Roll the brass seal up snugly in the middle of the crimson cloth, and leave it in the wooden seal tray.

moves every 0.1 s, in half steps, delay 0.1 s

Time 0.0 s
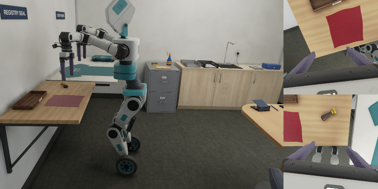C520 R369599735500600500506500600128e398545803 L380607605500600500506500600128e390545680

hold
B500500501
B500500505
B500500511
B500500516
B500500521
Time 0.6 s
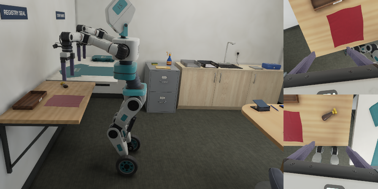C520 R369599734500600500505500600128e397545802 L382607604500600500505500600128e391545678

B500500526
R500500498 L502500498 B500500531
B500500536
B500500541
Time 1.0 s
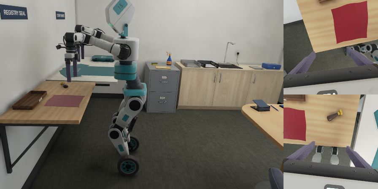C520 R369599727500600500498500600128e391545795 L390607598500600500498500600128e394545672

B500500546
B500500550
B500500554
B500500558
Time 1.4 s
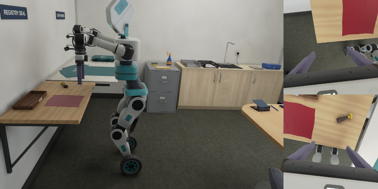C520 R370599710500600500483500599128e382545783 L410607586500600500483500599128e402545660

B500500562
L502500500 B500500565
R500500498 B500500568
B500500571
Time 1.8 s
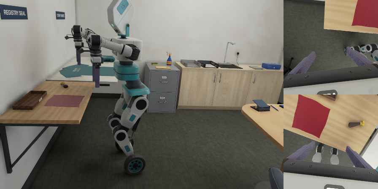C520 R374599690500600500465500594128e373545763 L437607575500600500465500594128e416545647

B500500575
B500500577
B500500579
B500500581
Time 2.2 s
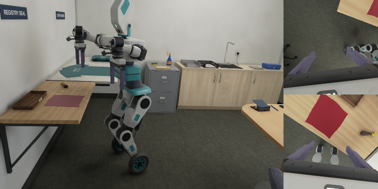C520 R385599667500600500445500584128e367545738 L472607570500600500445500584128e435545635

B500500583
L502500500 B500500584
B500500584
B500500585
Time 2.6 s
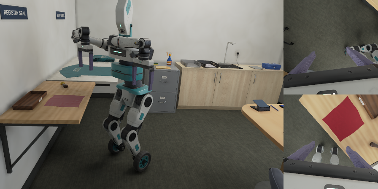C520 R402599645500600500426500567128e367545710 L511607573500600500426500567128e459545627

B500500586
B500500586
B500500585
L500500500 B500500584
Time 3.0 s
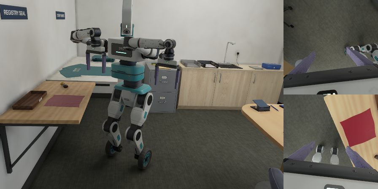C520 R426599628500600500411500546128e375545681 L549607587500600500411500546128e485545625

B500500584
B500500583
B500500581
B500500578
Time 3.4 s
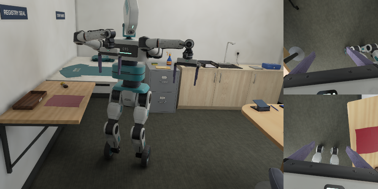C520 R452599617500600500402500522128e389545656 L582607609500600500402500521128e510545629

B500500576
B500500574
B500500571
B500500568
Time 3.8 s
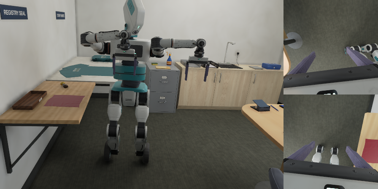C520 R478599614500600500400500498128e408545637 L606607636500600500400500498128e531545639

B500500564
L500500498 B500500561
B500500557
B500500553
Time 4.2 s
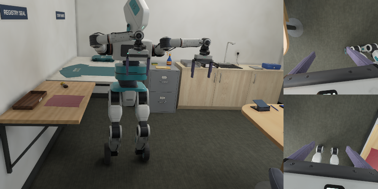C520 R500599616500600500402500478128e426545625 L621607663500600500402500478128e547545651

R498500500 L498500500 B500500549
B500500544
B500500540
B500500535
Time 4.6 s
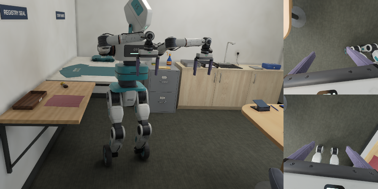C520 R514599620500600500406500465128e442545618 L628607683500600500406500465128e557545662

B500500530
L500500498 B500500525
B500500520
B500500514
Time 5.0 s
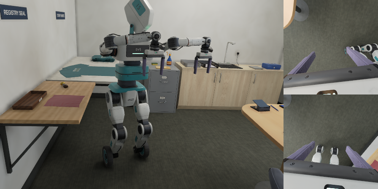C520 R525599624500600500411500455128e452545615 L632607699500600500411500455128e563545670

R498500500 L498500498 B500500509
hold
hold
hold
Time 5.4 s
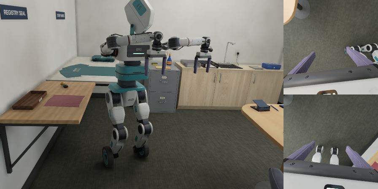C520 R528599626500600500412500452128e455545614 L632607704500600500412500452128e564545673

hold
hold
Le504518496
Le508538492
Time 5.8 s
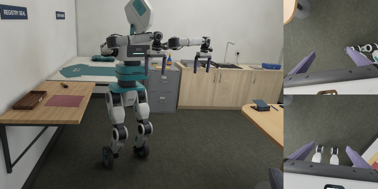C520 R528599626500600500412500453128e455545614 L632607704500600500412500452128e564545672

Le514552493
Le516556495
L514500497502502494500e512548497
L545498490507508482500e502532496
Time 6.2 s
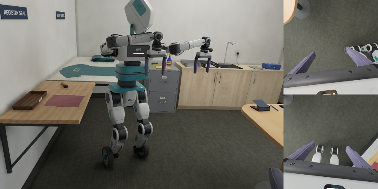C520 R528599626500600500412500453128e455545614 L632607704500600500412500452128e566556671

L577494484516516471500
L606490474524524457500e492542494
Re502502500 L620490462531530450500e484564491
L621488452535536446500e478574493
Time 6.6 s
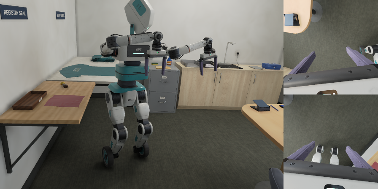C520 R528599626500600500412500453128e455545614 L651605699526596512410529467128e566564670

L613488446541540444500e468580494
L601490441545540442500
L588492437547542444500
L573494438549542445500e465610520
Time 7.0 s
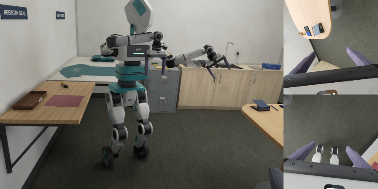C520 R528599626500600500412500453128e455545614 L674603688566570526426567508128e561581669

L559494441551542445500e478636545
L543494442551542447500e483638563
L529492445553542449500e480618567
L517486447553542449500e480600571
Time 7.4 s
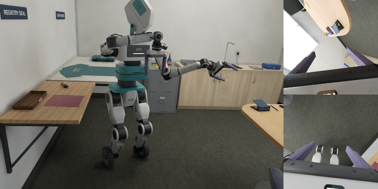C520 R528599626500600500412500452128e455545614 L686602675594529520465576554128e556607677

L505484446553544449500
L495484446553544449500
L485486445553544451500
L475488443553544453500
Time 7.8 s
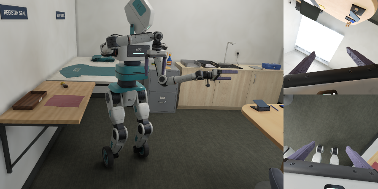C520 R528599626500600500412500453128e455545614 L686599663599489492513551585128e553626694

L469488442553544453500
L463492442554546455500
L457500442554546459500
L453506443556546459500
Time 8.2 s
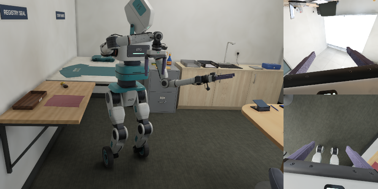C520 R528599626500600500412500453128e455545614 L680597652585470457548510587128e562638720

L451508447556548459500
L450510453558548461500
L450508459558546461500
L450506465558546461500
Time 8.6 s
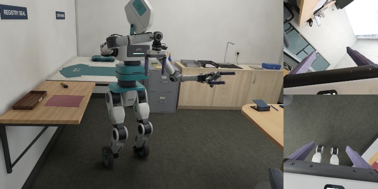C520 R528599626500600500412500453128e455545614 L668600639550479416571454553128e584630750

L449504473560548463500e591380553
L447500485560546463500e580376534
L442498497558546463500e561386515
L434498506558548463500
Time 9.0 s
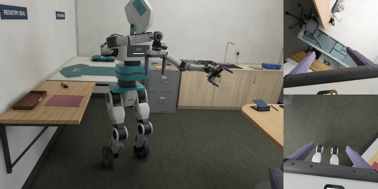C520 R528599626500600500412500453128e455545614 L656601634515512402562422500128e603606762

L423504516558548465500
L409512525556550467500
L396520532556554469500
L388526536554556469500
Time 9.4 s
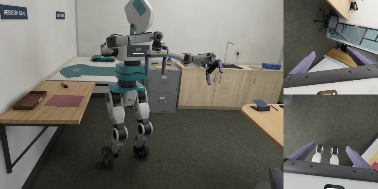C520 R528599626500600500412500453128e455545614 L638603638489552415531421448128e611588760

L384530540550556471500
L381532544546558470500
L383532546546560468500
L391532552546562466500e506490432
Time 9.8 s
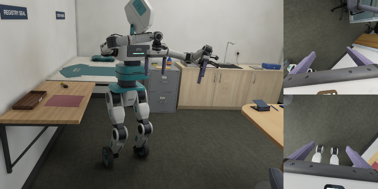C520 R528599626500600500412500452128e455545614 L613609647476582448485444418128e613585750

L407526557546562462500e504484430
L427518562544560458500e503468436
L449510557538552462500e503454448
L472504545528538471500e502456466
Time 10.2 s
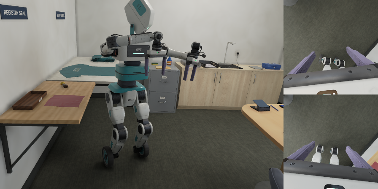C520 R528599626500600500412500453128e455545614 L595614660490599488437484424128e614581736

L487500527517522483500e501474482
L495500512e500488494
L498500504502502500500e500500500
Le500502500
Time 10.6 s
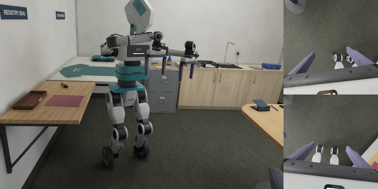C520 R528599626500600500412500452128e455545614 L592614665500600500426500432128e615574731

hold
hold
B500500499
B501500495
B503500490
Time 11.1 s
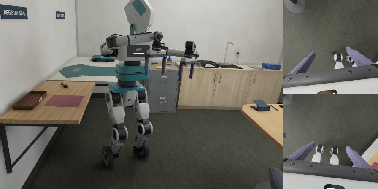C520 R528599626500600500412500453128e455545614 L592614665500600500426500433128e615574731

B504500484
B505500478
L498500498 B507500473
R498500500 B508500468
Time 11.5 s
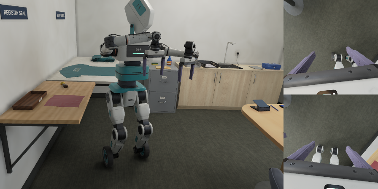C520 R525599623500600500410500456128e451545614 L591614660500600500424500435128e615574724

B509499462
B510499457
B512500452
B513500447
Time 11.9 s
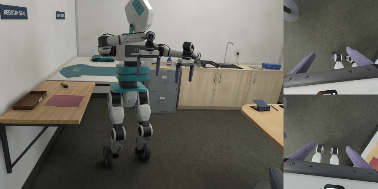C520 R514599614500600500406500467128e440545614 L583614642500600500416500445128e616574704

B514499443
R498500500 B515499439
L498500498 B516499435
B516499432
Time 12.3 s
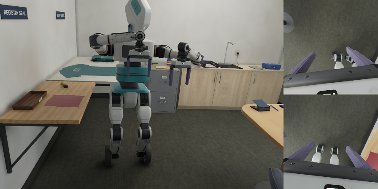C520 R497599604500600500401500484128e424545617 L570614620500600500408500460128e613574675

B517499429
R498500500 B518499425
B519499422
B519498420
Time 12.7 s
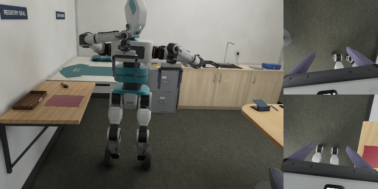C520 R473599596500600500400500506128e405545624 L548614596500600500402500481128e602574641

B520498419
B520498417
B520499416
B520499415
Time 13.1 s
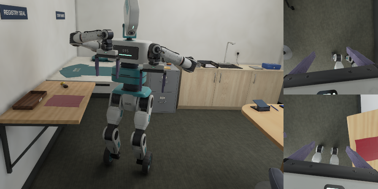C520 R448599594500600500404500527128e385545638 L522614577500600500400500503128e581574605

B521498415
B521498415
B521498415
B520499416
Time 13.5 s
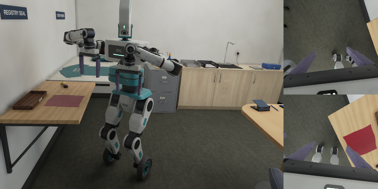C520 R415599599500600500416500554128e369545657 L481614561500600500405500531128e549574574

B520499418
B520499419
B519498421
B518498423
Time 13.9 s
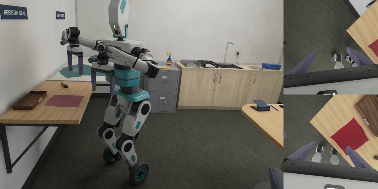C520 R389599610500600500432500573128e359545678 L443614557500600500416500554128e513574553

B518499426
B517499428
B517499432
B516499436
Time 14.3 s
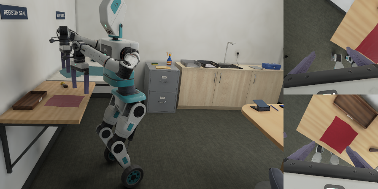C520 R371599624500600499448501585128e355545699 L413614562500600500429500570128e476574542

B515499440
B513499443
B512500448
L502500500 B511500453
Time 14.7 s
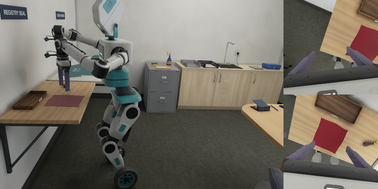C520 R356599641500600500465500594128e355545717 L385614571500600500444500583128e444574540

R500500498 B511500458
R500500498 B509499463
B508499468
B506500473
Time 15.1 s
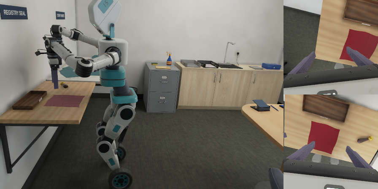C520 R347599656500600500480500598128e357545729 L365614583500600500457500590128e422575542

B505500479
L502500498 B504500485
R500500498 B503500490
hold
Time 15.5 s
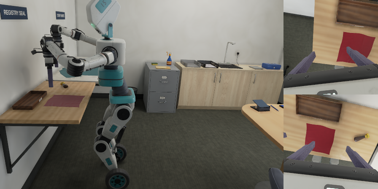C520 R343599663500600500487500599128e358545735 L357614589500600500463500593128e411574544

L500500498
hold
hold
hold
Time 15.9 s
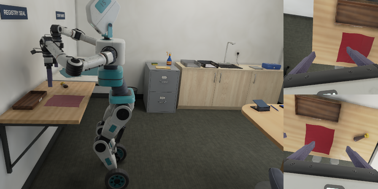C520 R343599663500600500487500599128e358545735 L356614589500600500464500593128e410574544

R495514520500510500460 L488516493500496500460e502496498
R492530542500524500460 L475534487500492500460e502494498
R484546565500538500460 L461552480500488500460
R480558583500546500500 L451566475500484500500
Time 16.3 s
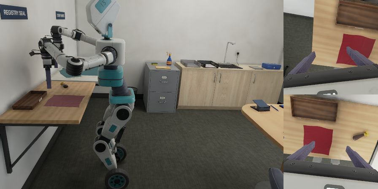C520 R342602667500600500496500600128e358547740 L354618588500600500461500592128e410574544

R479564591500550498500 L447572473500484500460
R479566593500552498460 L449566475500484502460
R479566593500554500478e526528581 L463552480498488502460
R481566593502554500500 L475534487498492502469
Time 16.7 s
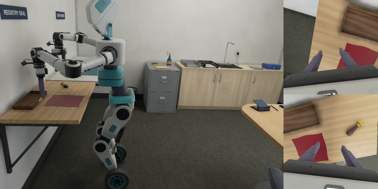C520 R337616686500600499533501594088e361555758 L343632582501600501450500587059e408579546

R481564595502552500500 L486516493
R479566593500552500500
R479566587500552500500 L500500500
R482566581502548500500 L500500500500500500500
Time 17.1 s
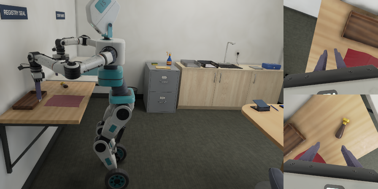C520 R333628704500600500564500577088e368561774 L339637580500600500447500585028e406580548

R484566569502530500500e528522538 L500500500
R487566555e521520527
R490556542e513516517
R494544530
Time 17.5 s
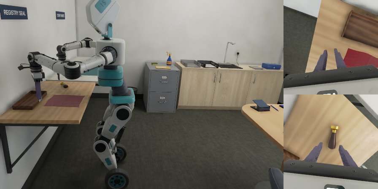C520 R329645722500600500583500556068e374567782 L340637580500600500447500585028e406580548

R495524516
R498508506
hold
hold
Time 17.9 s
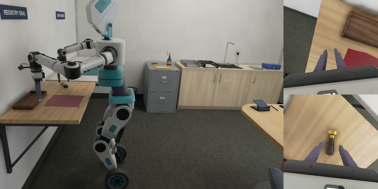C520 R328651727500600500583500556068e375569783 L340637580500600500447500585028e406580548

R500520500
R498540500500502500500
R498546500
R500540498
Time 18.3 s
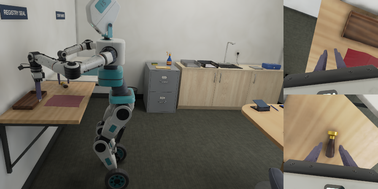C520 R328657727500600500583500555068e375571783 L340637580500600500447500585028e406580548

R502524500
R500508500
hold
R500500500500500500460
R500500500500500500460
R500500500500500500460
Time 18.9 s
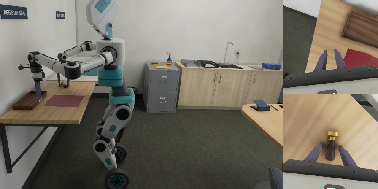C520 R328661726500600500583500555068e374573782 L340637580500600500447500585028e406580548

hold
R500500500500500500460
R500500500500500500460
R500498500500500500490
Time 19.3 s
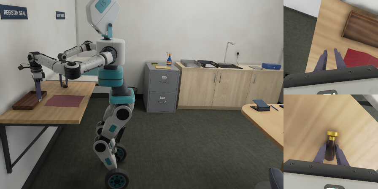C520 R328661727500600500583500555035e374573782 L340637580500600500447500585028e406580548

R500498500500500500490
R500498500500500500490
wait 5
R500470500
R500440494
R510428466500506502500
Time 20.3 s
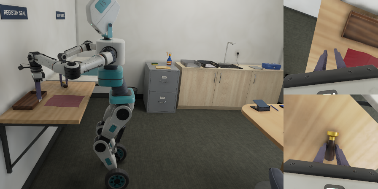C520 R328659727500600500583500555035e374572783 L339637580500600500447500585028e406580548

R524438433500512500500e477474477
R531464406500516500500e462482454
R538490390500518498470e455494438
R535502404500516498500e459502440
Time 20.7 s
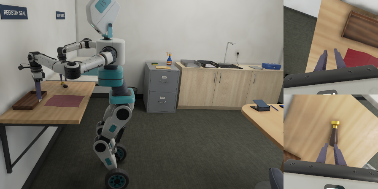C520 R331646717499600500586501550025e370567778 L340637580500600500447500585028e406580548

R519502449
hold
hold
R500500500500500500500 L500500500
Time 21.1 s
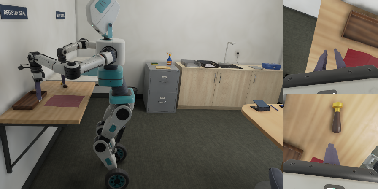C520 R337646701500600501591500542000e365568769 L340637580500600500447500585028e406580548

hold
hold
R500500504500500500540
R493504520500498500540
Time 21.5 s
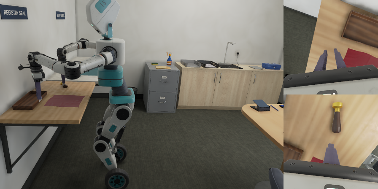C520 R337646701500600501591500542000e365568769 L340637580500600500447500585028e406580548

R486508537500494500540
R479512559500490500540
R474514575500488500540
R472514581498488500526
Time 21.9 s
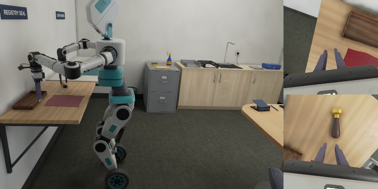C520 R334647708500600501589500546042e368568774 L340637580500600500447500585028e406580548

R472514577498490500500
R479510559500492500500
R486508539502494500500e511496513
R493504518
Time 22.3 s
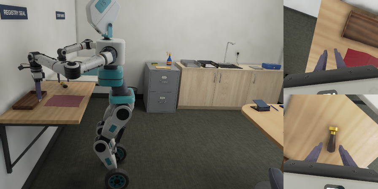C520 R329650724500600499585500553068e374570783 L340637580500600500447500585028e406580548

R498502506
hold
hold
R500518500
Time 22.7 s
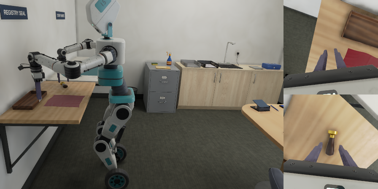C520 R328651727500600500584500554068e375569783 L340637580500600500447500585028e406580548

R498540500500502500500
R498548500
R500540500
R500522500
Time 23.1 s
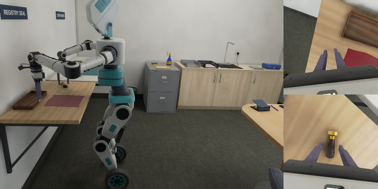C520 R327658727500600500585500553068e374572782 L340637580500600500447500585028e406580548

hold
R500500500
R500500500500500500460
R500500500500500500460
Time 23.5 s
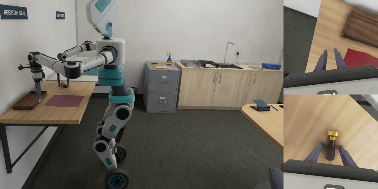C520 R328661727500600500585500553068e374573782 L340637580500600500447500585028e406580548

R500500500500500500460
R500500500500500500460
R500500500500500500464
hold
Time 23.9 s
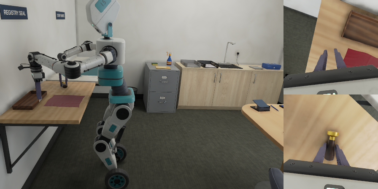C520 R328661727500600500585500553036e374573782 L340637580500600500447500585028e406580548

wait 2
R500474500
R500446496
R507428474498504502500e496468500
R519432451500508500500
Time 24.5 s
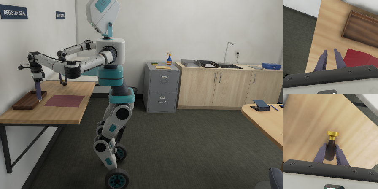C520 R328653726500600500585500553036e374572783 L340637580500600500447500585028e406580548

R528456423500512500500
R533484402500516500500
R536500394500518500500
R536502394500518500500e456500432
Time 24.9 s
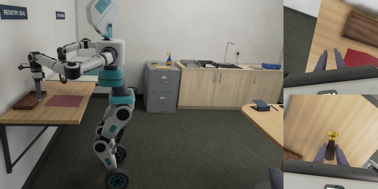C520 R334646708499600500590500544036e369568776 L340637580500600500447500585028e406581548

R538500394498516500500e460498426
R538500394498516500500e466502424
R538502394498518500500e468504418
R536500394498518500500
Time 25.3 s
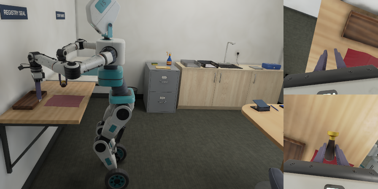C520 R342646685499600500595500532036e360568759 L340637580500600500447500585028e406580548

R536500394500518500500
R535500400500516500500
R526500427498512500500
R514498457
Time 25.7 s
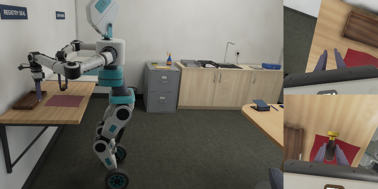C520 R350646663500600501598500520036e355569738 L340637580500600500447500585028e406580548

R509500472498504500500
R512500471e501538474
R514498465498500502500e515618473
R507500474500504502500e530646468
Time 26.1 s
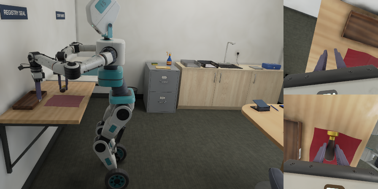C520 R353646655500600500598500517036e355573731 L340637580500600500447500585028e406581548

R503502482500510500500e524586469
R512506463500510500500e523554453
R522516429500510502500e541570416
R526534427500512502500e551574415
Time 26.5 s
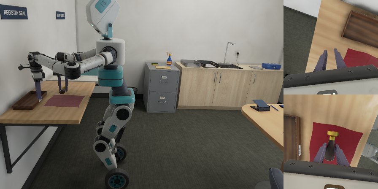C520 R355647648500600500599500511036e360595723 L340637580500600500447500585028e406580548

R516554459e538552456
R505558488
R500546498
R500526500
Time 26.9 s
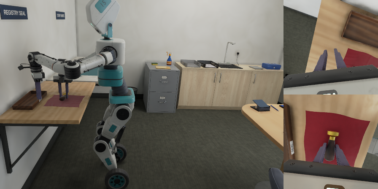C520 R358658640499600500600501506036e369607712 L339637580500600500447500585028e406580548

R500510500
hold
hold
R500500500500500498521
hold
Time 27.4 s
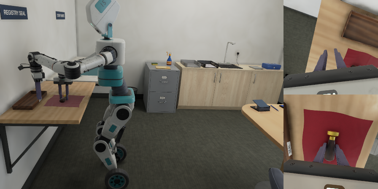C520 R358661640499600500600501507036e369609713 L340637580500600500447500585028e406580548

R500500500500500500500
hold
hold
hold
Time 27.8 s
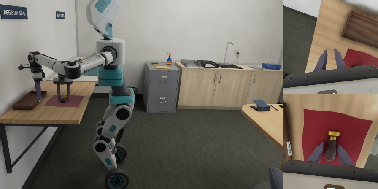C520 R358661640499600500600501507057e369609713 L340637580500600500447500585028e406580548

R500488500
R500464500
R496448504500494500500
R483450513500482500500
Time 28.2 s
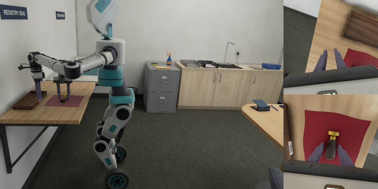C520 R358657640499600500600501507057e369607712 L340637580500600500447500585028e406580548

R469466526502466500500 L497506510
R454488540502448500500 L494518534
R443502547500436498472e477474547 L491532560
R441508551500434498500e479476549 L488546581
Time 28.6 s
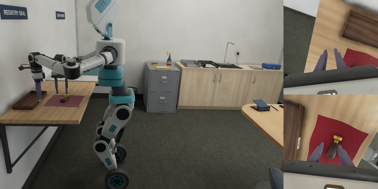C520 R352650645499600500595501531057e365602716 L339639583500600500447500585028e405581549

R441508549500432500500e484478545 L485554595
R441508549502432500500e486478539 L485554597
R446508545502436500500e490480534 L488550583
R454512538500442500500e493486526 L491546558
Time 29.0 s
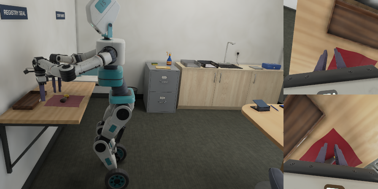C520 R340651655500600500572500569029e361597726 L336648600500600500447501585028e396587558

R467518526500456500500 L494540532
R479526519500478500500 L497540512
R489532509500492500500 L500530504
R496538504 L500516500
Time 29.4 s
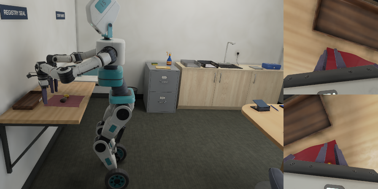C520 R331654662500600500542500591029e360596731 L334658611500600500447500585028e392592564

R500530500
R500514500
R500502500
hold
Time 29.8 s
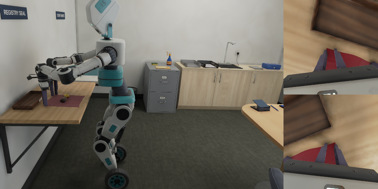C520 R330661663500600500540500592029e361598731 L334661611500600500447500585028e393593564

R500500500
L500500500
R500502500 L500504500
R500504500 L500506500
L500508500
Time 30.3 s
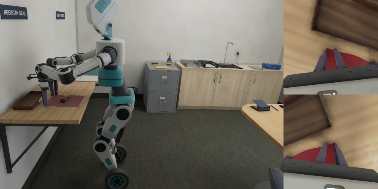C520 R330661663500600500540500591029e361598731 L334662611500600500447500585028e393593564

R500502500500500500490 L500506500500500500490
hold
L500506500
hold
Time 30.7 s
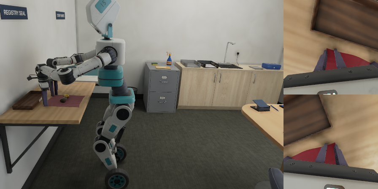C520 R330662663500600500540500591029e361599731 L334662611500600500447500585028e393593564

L500508500
hold
R500502498500500500491 L500508502500500500491
R498502496 L498506504
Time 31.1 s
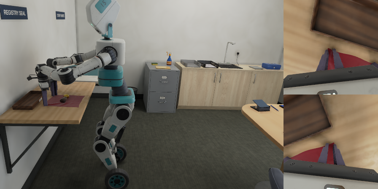C520 R330662663500600500540500591019e361599731 L334662611500600500447500585018e393593564

R496502494500500500491 L498506506500500500495
R496502492 L496508508
R496502492 L496508508
R496504492 L496508508
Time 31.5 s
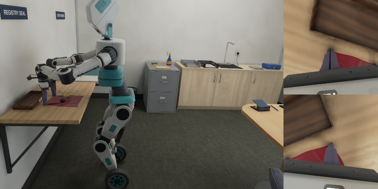C520 R330662662500600500541500591000e361599730 L334662612500600500447500585002e392594565

R496504494 L498508506
hold
L500508502
hold
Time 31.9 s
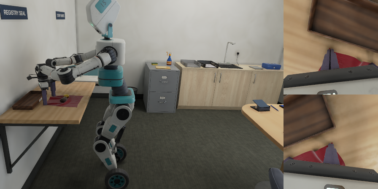C520 R330662661500600500540500591000e361598728 L333662613500600500447500585002e391594566

hold
R500488498500496500528
R504476494500492500500
R509482486500484498500
R511498481500478498500
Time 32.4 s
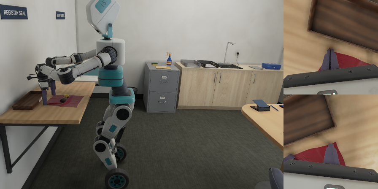C520 R330659660500600500536500593000e361597728 L333662613500600500447500585002e391594566

R507510486500484500500
R504516494
hold
R500506500
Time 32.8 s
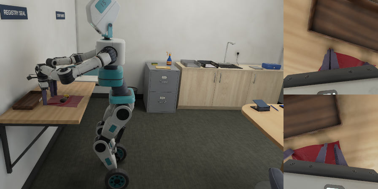C520 R332661657500600500528500596028e361598726 L333662613500600500447500585002e391594566

hold
hold
R498500500
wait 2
R500502500
R500504500
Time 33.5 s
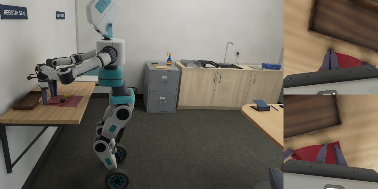C520 R332661657500600500528500596028e361598726 L333662613500600500447500585002e391594566

hold
R498504500
R498504500
R500504500500500500491
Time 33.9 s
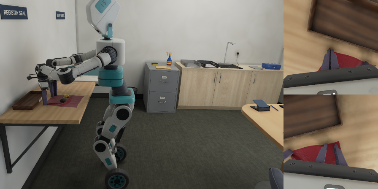C520 R332662657500600500528500596028e361598726 L333662613500600500447500585002e391594566

R500502500
R500502500
R500504500
hold
R500506500500500498497
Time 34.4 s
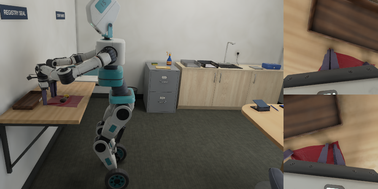C520 R332662657500600500528500596019e361598726 L333662613500600500447500585002e391594566

hold
hold
R500506502502500500493
R502506506
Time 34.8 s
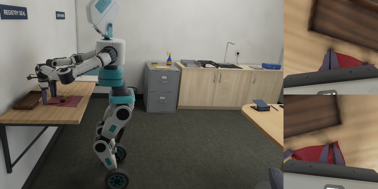C520 R332662657500600500528500596017e361598726 L333662613500600500447500585002e391594566

R502506508500500500495
R501506510500500498495
R501506512
R501508514
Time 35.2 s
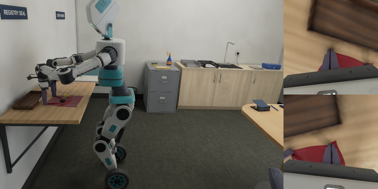C520 R332662657500600499527501596002e362599727 L333662614500600500447499585002e391594566

R501508514
R499508512504502500500
hold
hold
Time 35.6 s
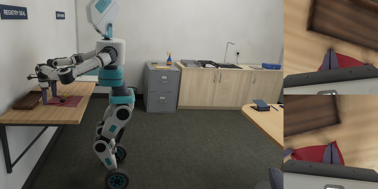C520 R333662658500600499527501596002e362599728 L333662614500600501447499585002e391594566

R506496506504486500500 L508496500498516500500
R516484503502470500500 L518482505500534500500
R526468501500454502500 L528466505502550500500
R534458500498442502500 L536456508502564502500
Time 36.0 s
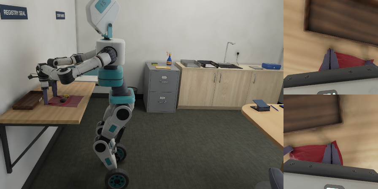C520 R334661658500600499520501598002e361598729 L334661615500600501455499589002e392593565

R540456500498438502500 L544456510502570502500
R544460500498436502500 L549462513504570502500
R546468498496436502500 L555468513504570502500
R548478499496442502500e495484518 L559476513504564502500
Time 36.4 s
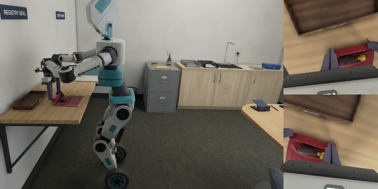C520 R343651658499600497472503596002e360595733 L344651617499600504507496600002e395590559

R558492503498462500500e499496516 L569490512502542500500
R564506505500484500500 L574506510502520500500e527498477
R558522505 L566520508e527504479
R544530504500500498500 L552530507e521508487
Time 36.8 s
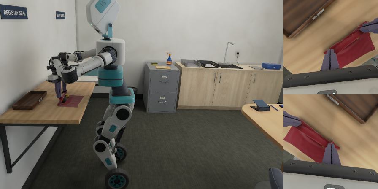C520 R353649658499600494445504583002e360595736 L356649620499600506539495592002e401588554

R530534504 L538536504e516512493
R522532501 L528534501e514516497
R512520501 L514522501
L504508500
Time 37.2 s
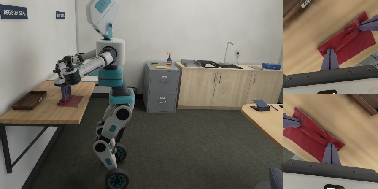C520 R362655659499600494445505583002e362599738 L367655621499600506540495591002e405591551

R500508500 L500502500
hold
R500500500500500500500
hold
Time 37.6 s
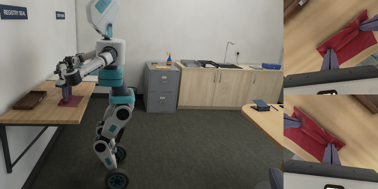C520 R363656659499600494444505583002e362600738 L368657621499600507540494591002e406591551

hold
hold
hold
R498502500500500500526 L500500500500500500526
hold
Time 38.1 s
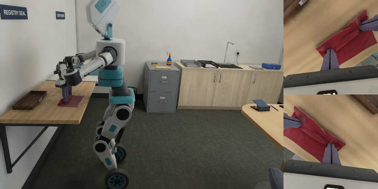C520 R363656659499600494444505583002e362600738 L368657621499600507540494591002e406591551

hold
hold
R500500500
hold
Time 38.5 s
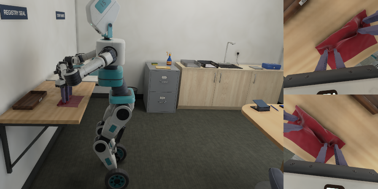C520 R363656659499600494444505583028e362600738 L368657621499600507540494591028e406591551

R502492500 L500492500
R504472500 L502470500
R520464505502510500500 L514458495498494500500
R555482513504534498500e494488496 L547476484496472498500
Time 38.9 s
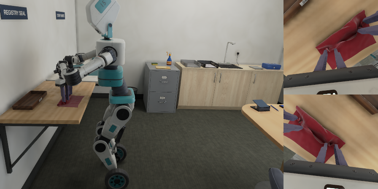C520 R363655659499600494444505583028e362599738 L368655621499600507540494591028e405590551

R585506521506556496500e496492496 L577502474494454496500
R597518525508564496500e498496492 L590518471492448496500
R589524523506556496500e505512488 L581524474492452496500
R561528515504538498500 L555528483496466498500
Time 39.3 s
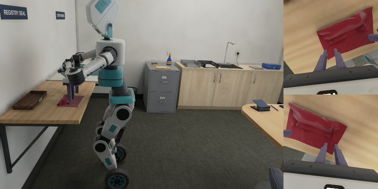C520 R379653664499600498477502597028e361597737 L382652616499600502512498599028e413589546

R534532510502520498500 L530532492498482498500
R514536505502508498500 L512534497
R504534502 L502532498
L500518500
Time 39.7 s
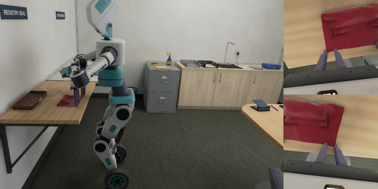C520 R388660666500600500495500600028e363602736 L391659614501600500495500600028e418592544

R498504500
R498502500
L498500500
hold
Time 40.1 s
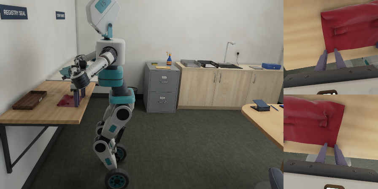C520 R388662666500600501495499600028e364603736 L391662614501600500496500600028e419593544

L500502500
R500504500 L500506500
L500506500
R500504500500500500490 L500504500500500500490
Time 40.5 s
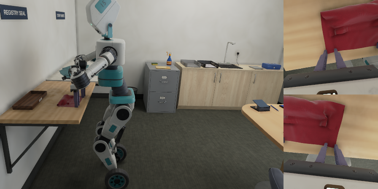C520 R388662666500600500495500600028e364603736 L391662614501600500496500600028e419593544

L500506500
hold
hold
hold
L500504498
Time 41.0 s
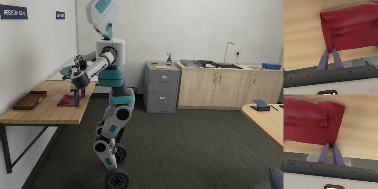C520 R388662666500600500496500600018e364603736 L391662614500600500496500600018e419593544

R498502500500500500491 L500504500500500500491
R500504498 L500504502
R500504496502500500495 L500504504498500500495
R500504494 L500506506
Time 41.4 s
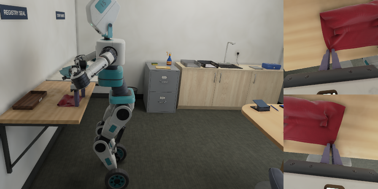C520 R388662666500600500496500600009e364603736 L391662614500600500496500600009e419593544

R498504494 L500506504
R498504492 L500504506
R500504492 L500504506
L500504504
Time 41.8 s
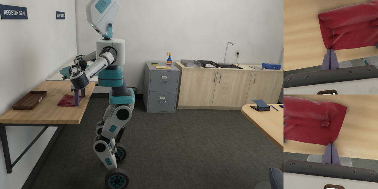C520 R388662664500600501496499600002e364603734 L391662616500600499496501600002e417594546

hold
hold
R484480497498500498500 L486480501502500498500
R468454496 L468454502
R450436497500502500500e475444509 L450438501502498500500
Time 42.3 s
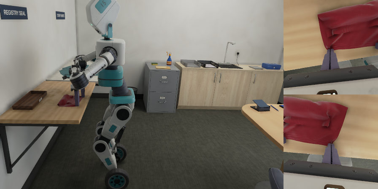C520 R387661663500600500496500600002e363603734 L390661616500600500496500600002e416594546

R438432497500506500500e474430505 L438434501500494500500
R426442494500510500500e479440509 L426442498500492500500
R416458494500512500500 L416456498500488500500
R410482495498512500500 L408482499502486500500
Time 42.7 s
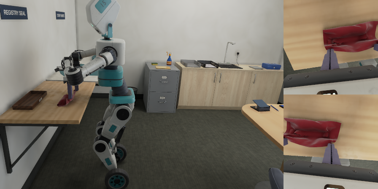C520 R374647662500600500500500600002e358590735 L376647616501600500492500600002e408589549

R408506495496514500500 L408508499502486500500
R418526496498512500500 L418526500502490502500
R432538496498508502500 L432536498502492502500
R450544497498506502500 L450546497500492502500
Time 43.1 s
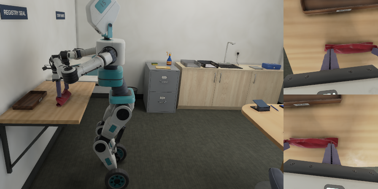C520 R355647661502600499509501600002e358588737 L357647616501600502483498598002e400589554

R468546498500506502500 L466548498500494502500
R490544497 L490544499
R508536498 L508538500
R508520500 L508522500
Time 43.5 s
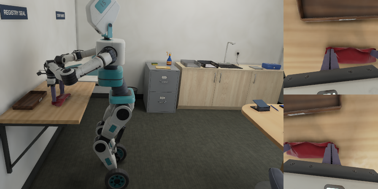C520 R348657661501600498513502599002e359592736 L350656616501600502479498598002e399593558

hold
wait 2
R500500500500500500526 L500500500500500500526
hold
hold
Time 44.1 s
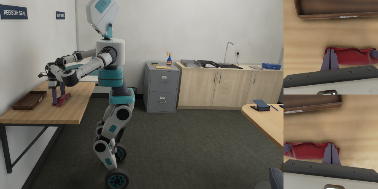C520 R349659661500600498513502599002e360594736 L351659616500600502479498598002e400594557

hold
hold
hold
R500486500 L500488500e496488498
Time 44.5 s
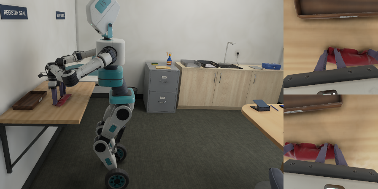C520 R349659661500600498513502599028e360594736 L351659616500600502479498598028e400594557

R500460500 L500464500
R503440518e491466518 L502450504500492500500
R509434549 L505452512500478500500
R516440577 L509468525498462500540
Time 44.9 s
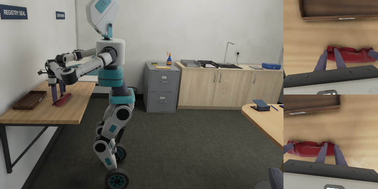C520 R349652662500600498513502599028e358590738 L351653616500600502476498597028e399591557

R519450595 L510486533498446498540
R519456601502500498500 L512498537500436498540
R519458603504500498500 L512502537500434500540
R521460603 L512502537498434500528
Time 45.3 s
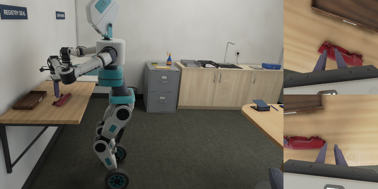C520 R353640681500600498513502599028e361585756 L353648622500600502442499582042e395592560

R521462599 L512502539498434498500
R518468583 L514502539500434498500
R511478561 L514502539500434500500e487514525
R506486534 L512502537498436500500e485510527
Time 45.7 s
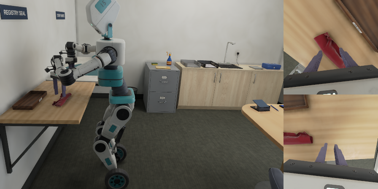C520 R357632702500600499513501599028e369580775 L356649631500600501410500544070e392596566

R503494514502500500500 L510502535498440500500
L508502528500450500500
L507502520500466500500
L503500510500480500500
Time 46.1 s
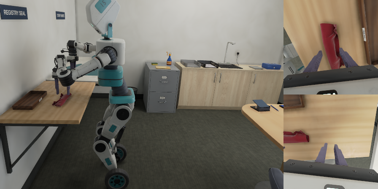C520 R358630706500600499513501599028e372579779 L358649638500600500400500506070e389599572

L502500504
hold
hold
L502516500
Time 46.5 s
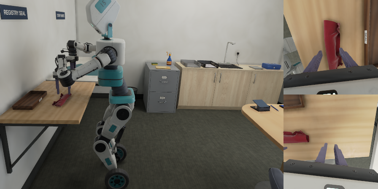C520 R358630706500600500513500599028e372579778 L359649640500600500400500493070e389600573

L502532498
L500540498
L500538500502500500500
L500536500
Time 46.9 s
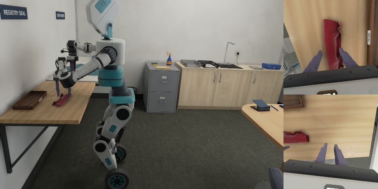C520 R358630706500600500513500599028e372579778 L359655639500600500400500493070e390602573

L500530500
L500518500
hold
hold
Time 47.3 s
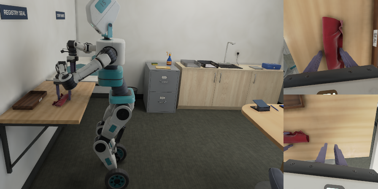C520 R358630706500600500513500599028e372579778 L359661640500600500400500493070e392605573

L500498500500500500460
L500498500500500500460
L500500500500500500460
L500500500500500500460
L500500500500500500460
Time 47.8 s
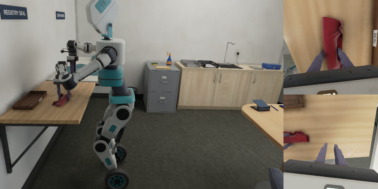C520 R358630706500600500513500599028e372579778 L359661639500600500400500493045e392605573

L500500500500500500490
L500500500500500500490
L500500500500500500490
hold
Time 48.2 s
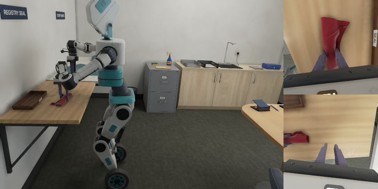C520 R358630706500600500513500599028e372579778 L359661640500600500400500493035e392605573

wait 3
L500476500
L498452498
L482440495498498500500e480468501
L465442488
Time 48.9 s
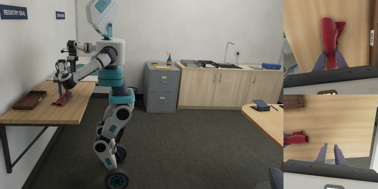C520 R357630706500600500513500599028e372579778 L359656639500600501400500493035e391603573

L435464478500498500500
L412492469500498500500
L402508467500496500500
L398508468500496502500
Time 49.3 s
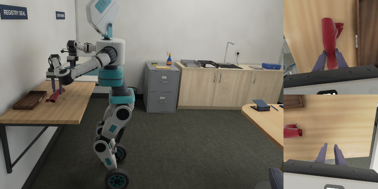C520 R358630706500600500513500599028e372579778 L346649635501600500400501491035e387597574

L397506474
L397504480
L405504485e467470548
L414502489
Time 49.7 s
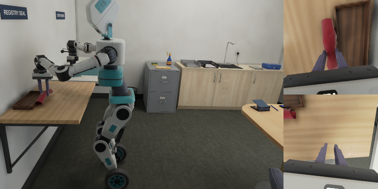C520 R358630706500600500513500599028e372579778 L324650629502600500401502489035e381593582

R500500500 L430500492
L448498495
L470498498
hold
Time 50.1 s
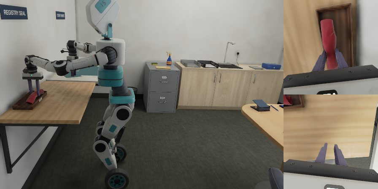C520 R357630706500600500513500599028e372579778 L309651627501600500401501489035e375587593

hold
hold
hold
hold
L496514500
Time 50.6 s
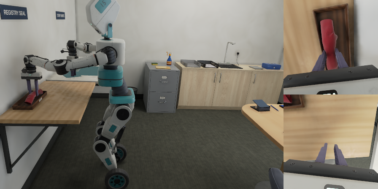C520 R357630706500600500513500599028e372579778 L307651627500600500401500490035e375587594

L490528497500498500500
L484532499
L482526497
L484522499
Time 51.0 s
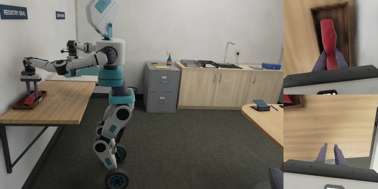C520 R357630706500600500513500599028e372579778 L305656627501600500401501489035e374588597

L488516499
L494508500
hold
hold
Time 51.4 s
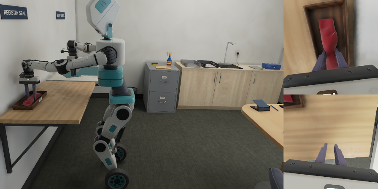C520 R357630706500600500513500599028e372579778 L303659626501600500401500489035e374588602

hold
L500500500500500500519
hold
hold
hold
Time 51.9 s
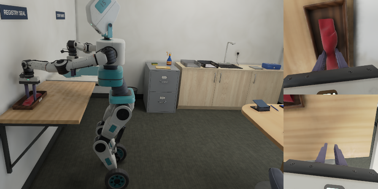C520 R357630706500600500513500599028e372579778 L303660626500600500401500489038e374588602

hold
hold
L500488502
L498464502
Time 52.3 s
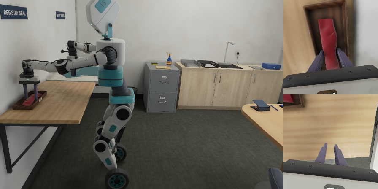C520 R357630706500600500513500599028e372579778 L303659626500600500401500489054e374588602

L500442500
L506430498
L516422499
L528418501e504472458
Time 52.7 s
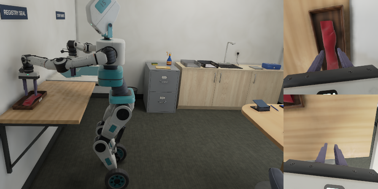C520 R357630706500600500513500599028e372579778 L303648626500600500401500489054e373584599

L532426502
L528444500
L520466499
hold
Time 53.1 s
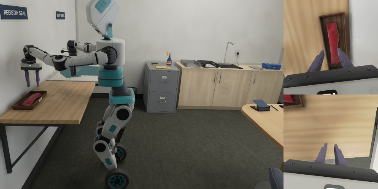C520 R358630706500600500513500599028e372579778 L309633627500600500401499489054e374579591

hold
hold
hold
hold
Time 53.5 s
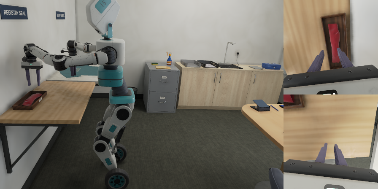C520 R357630706500600500513500599028e372579778 L310631627500600500401500489054e374579590

hold
hold
hold
hold
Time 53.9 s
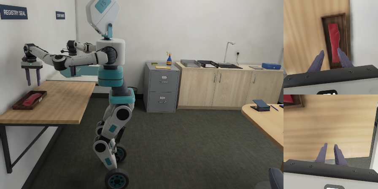C520 R357630706500600500513500599028e372579778 L310631627500600500401500489054e374579590

hold
hold
hold
hold
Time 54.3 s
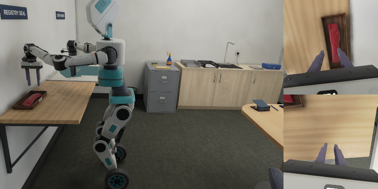C520 R357630706500600500513500599028e372579778 L310631627500600500401500489054e374579590

done
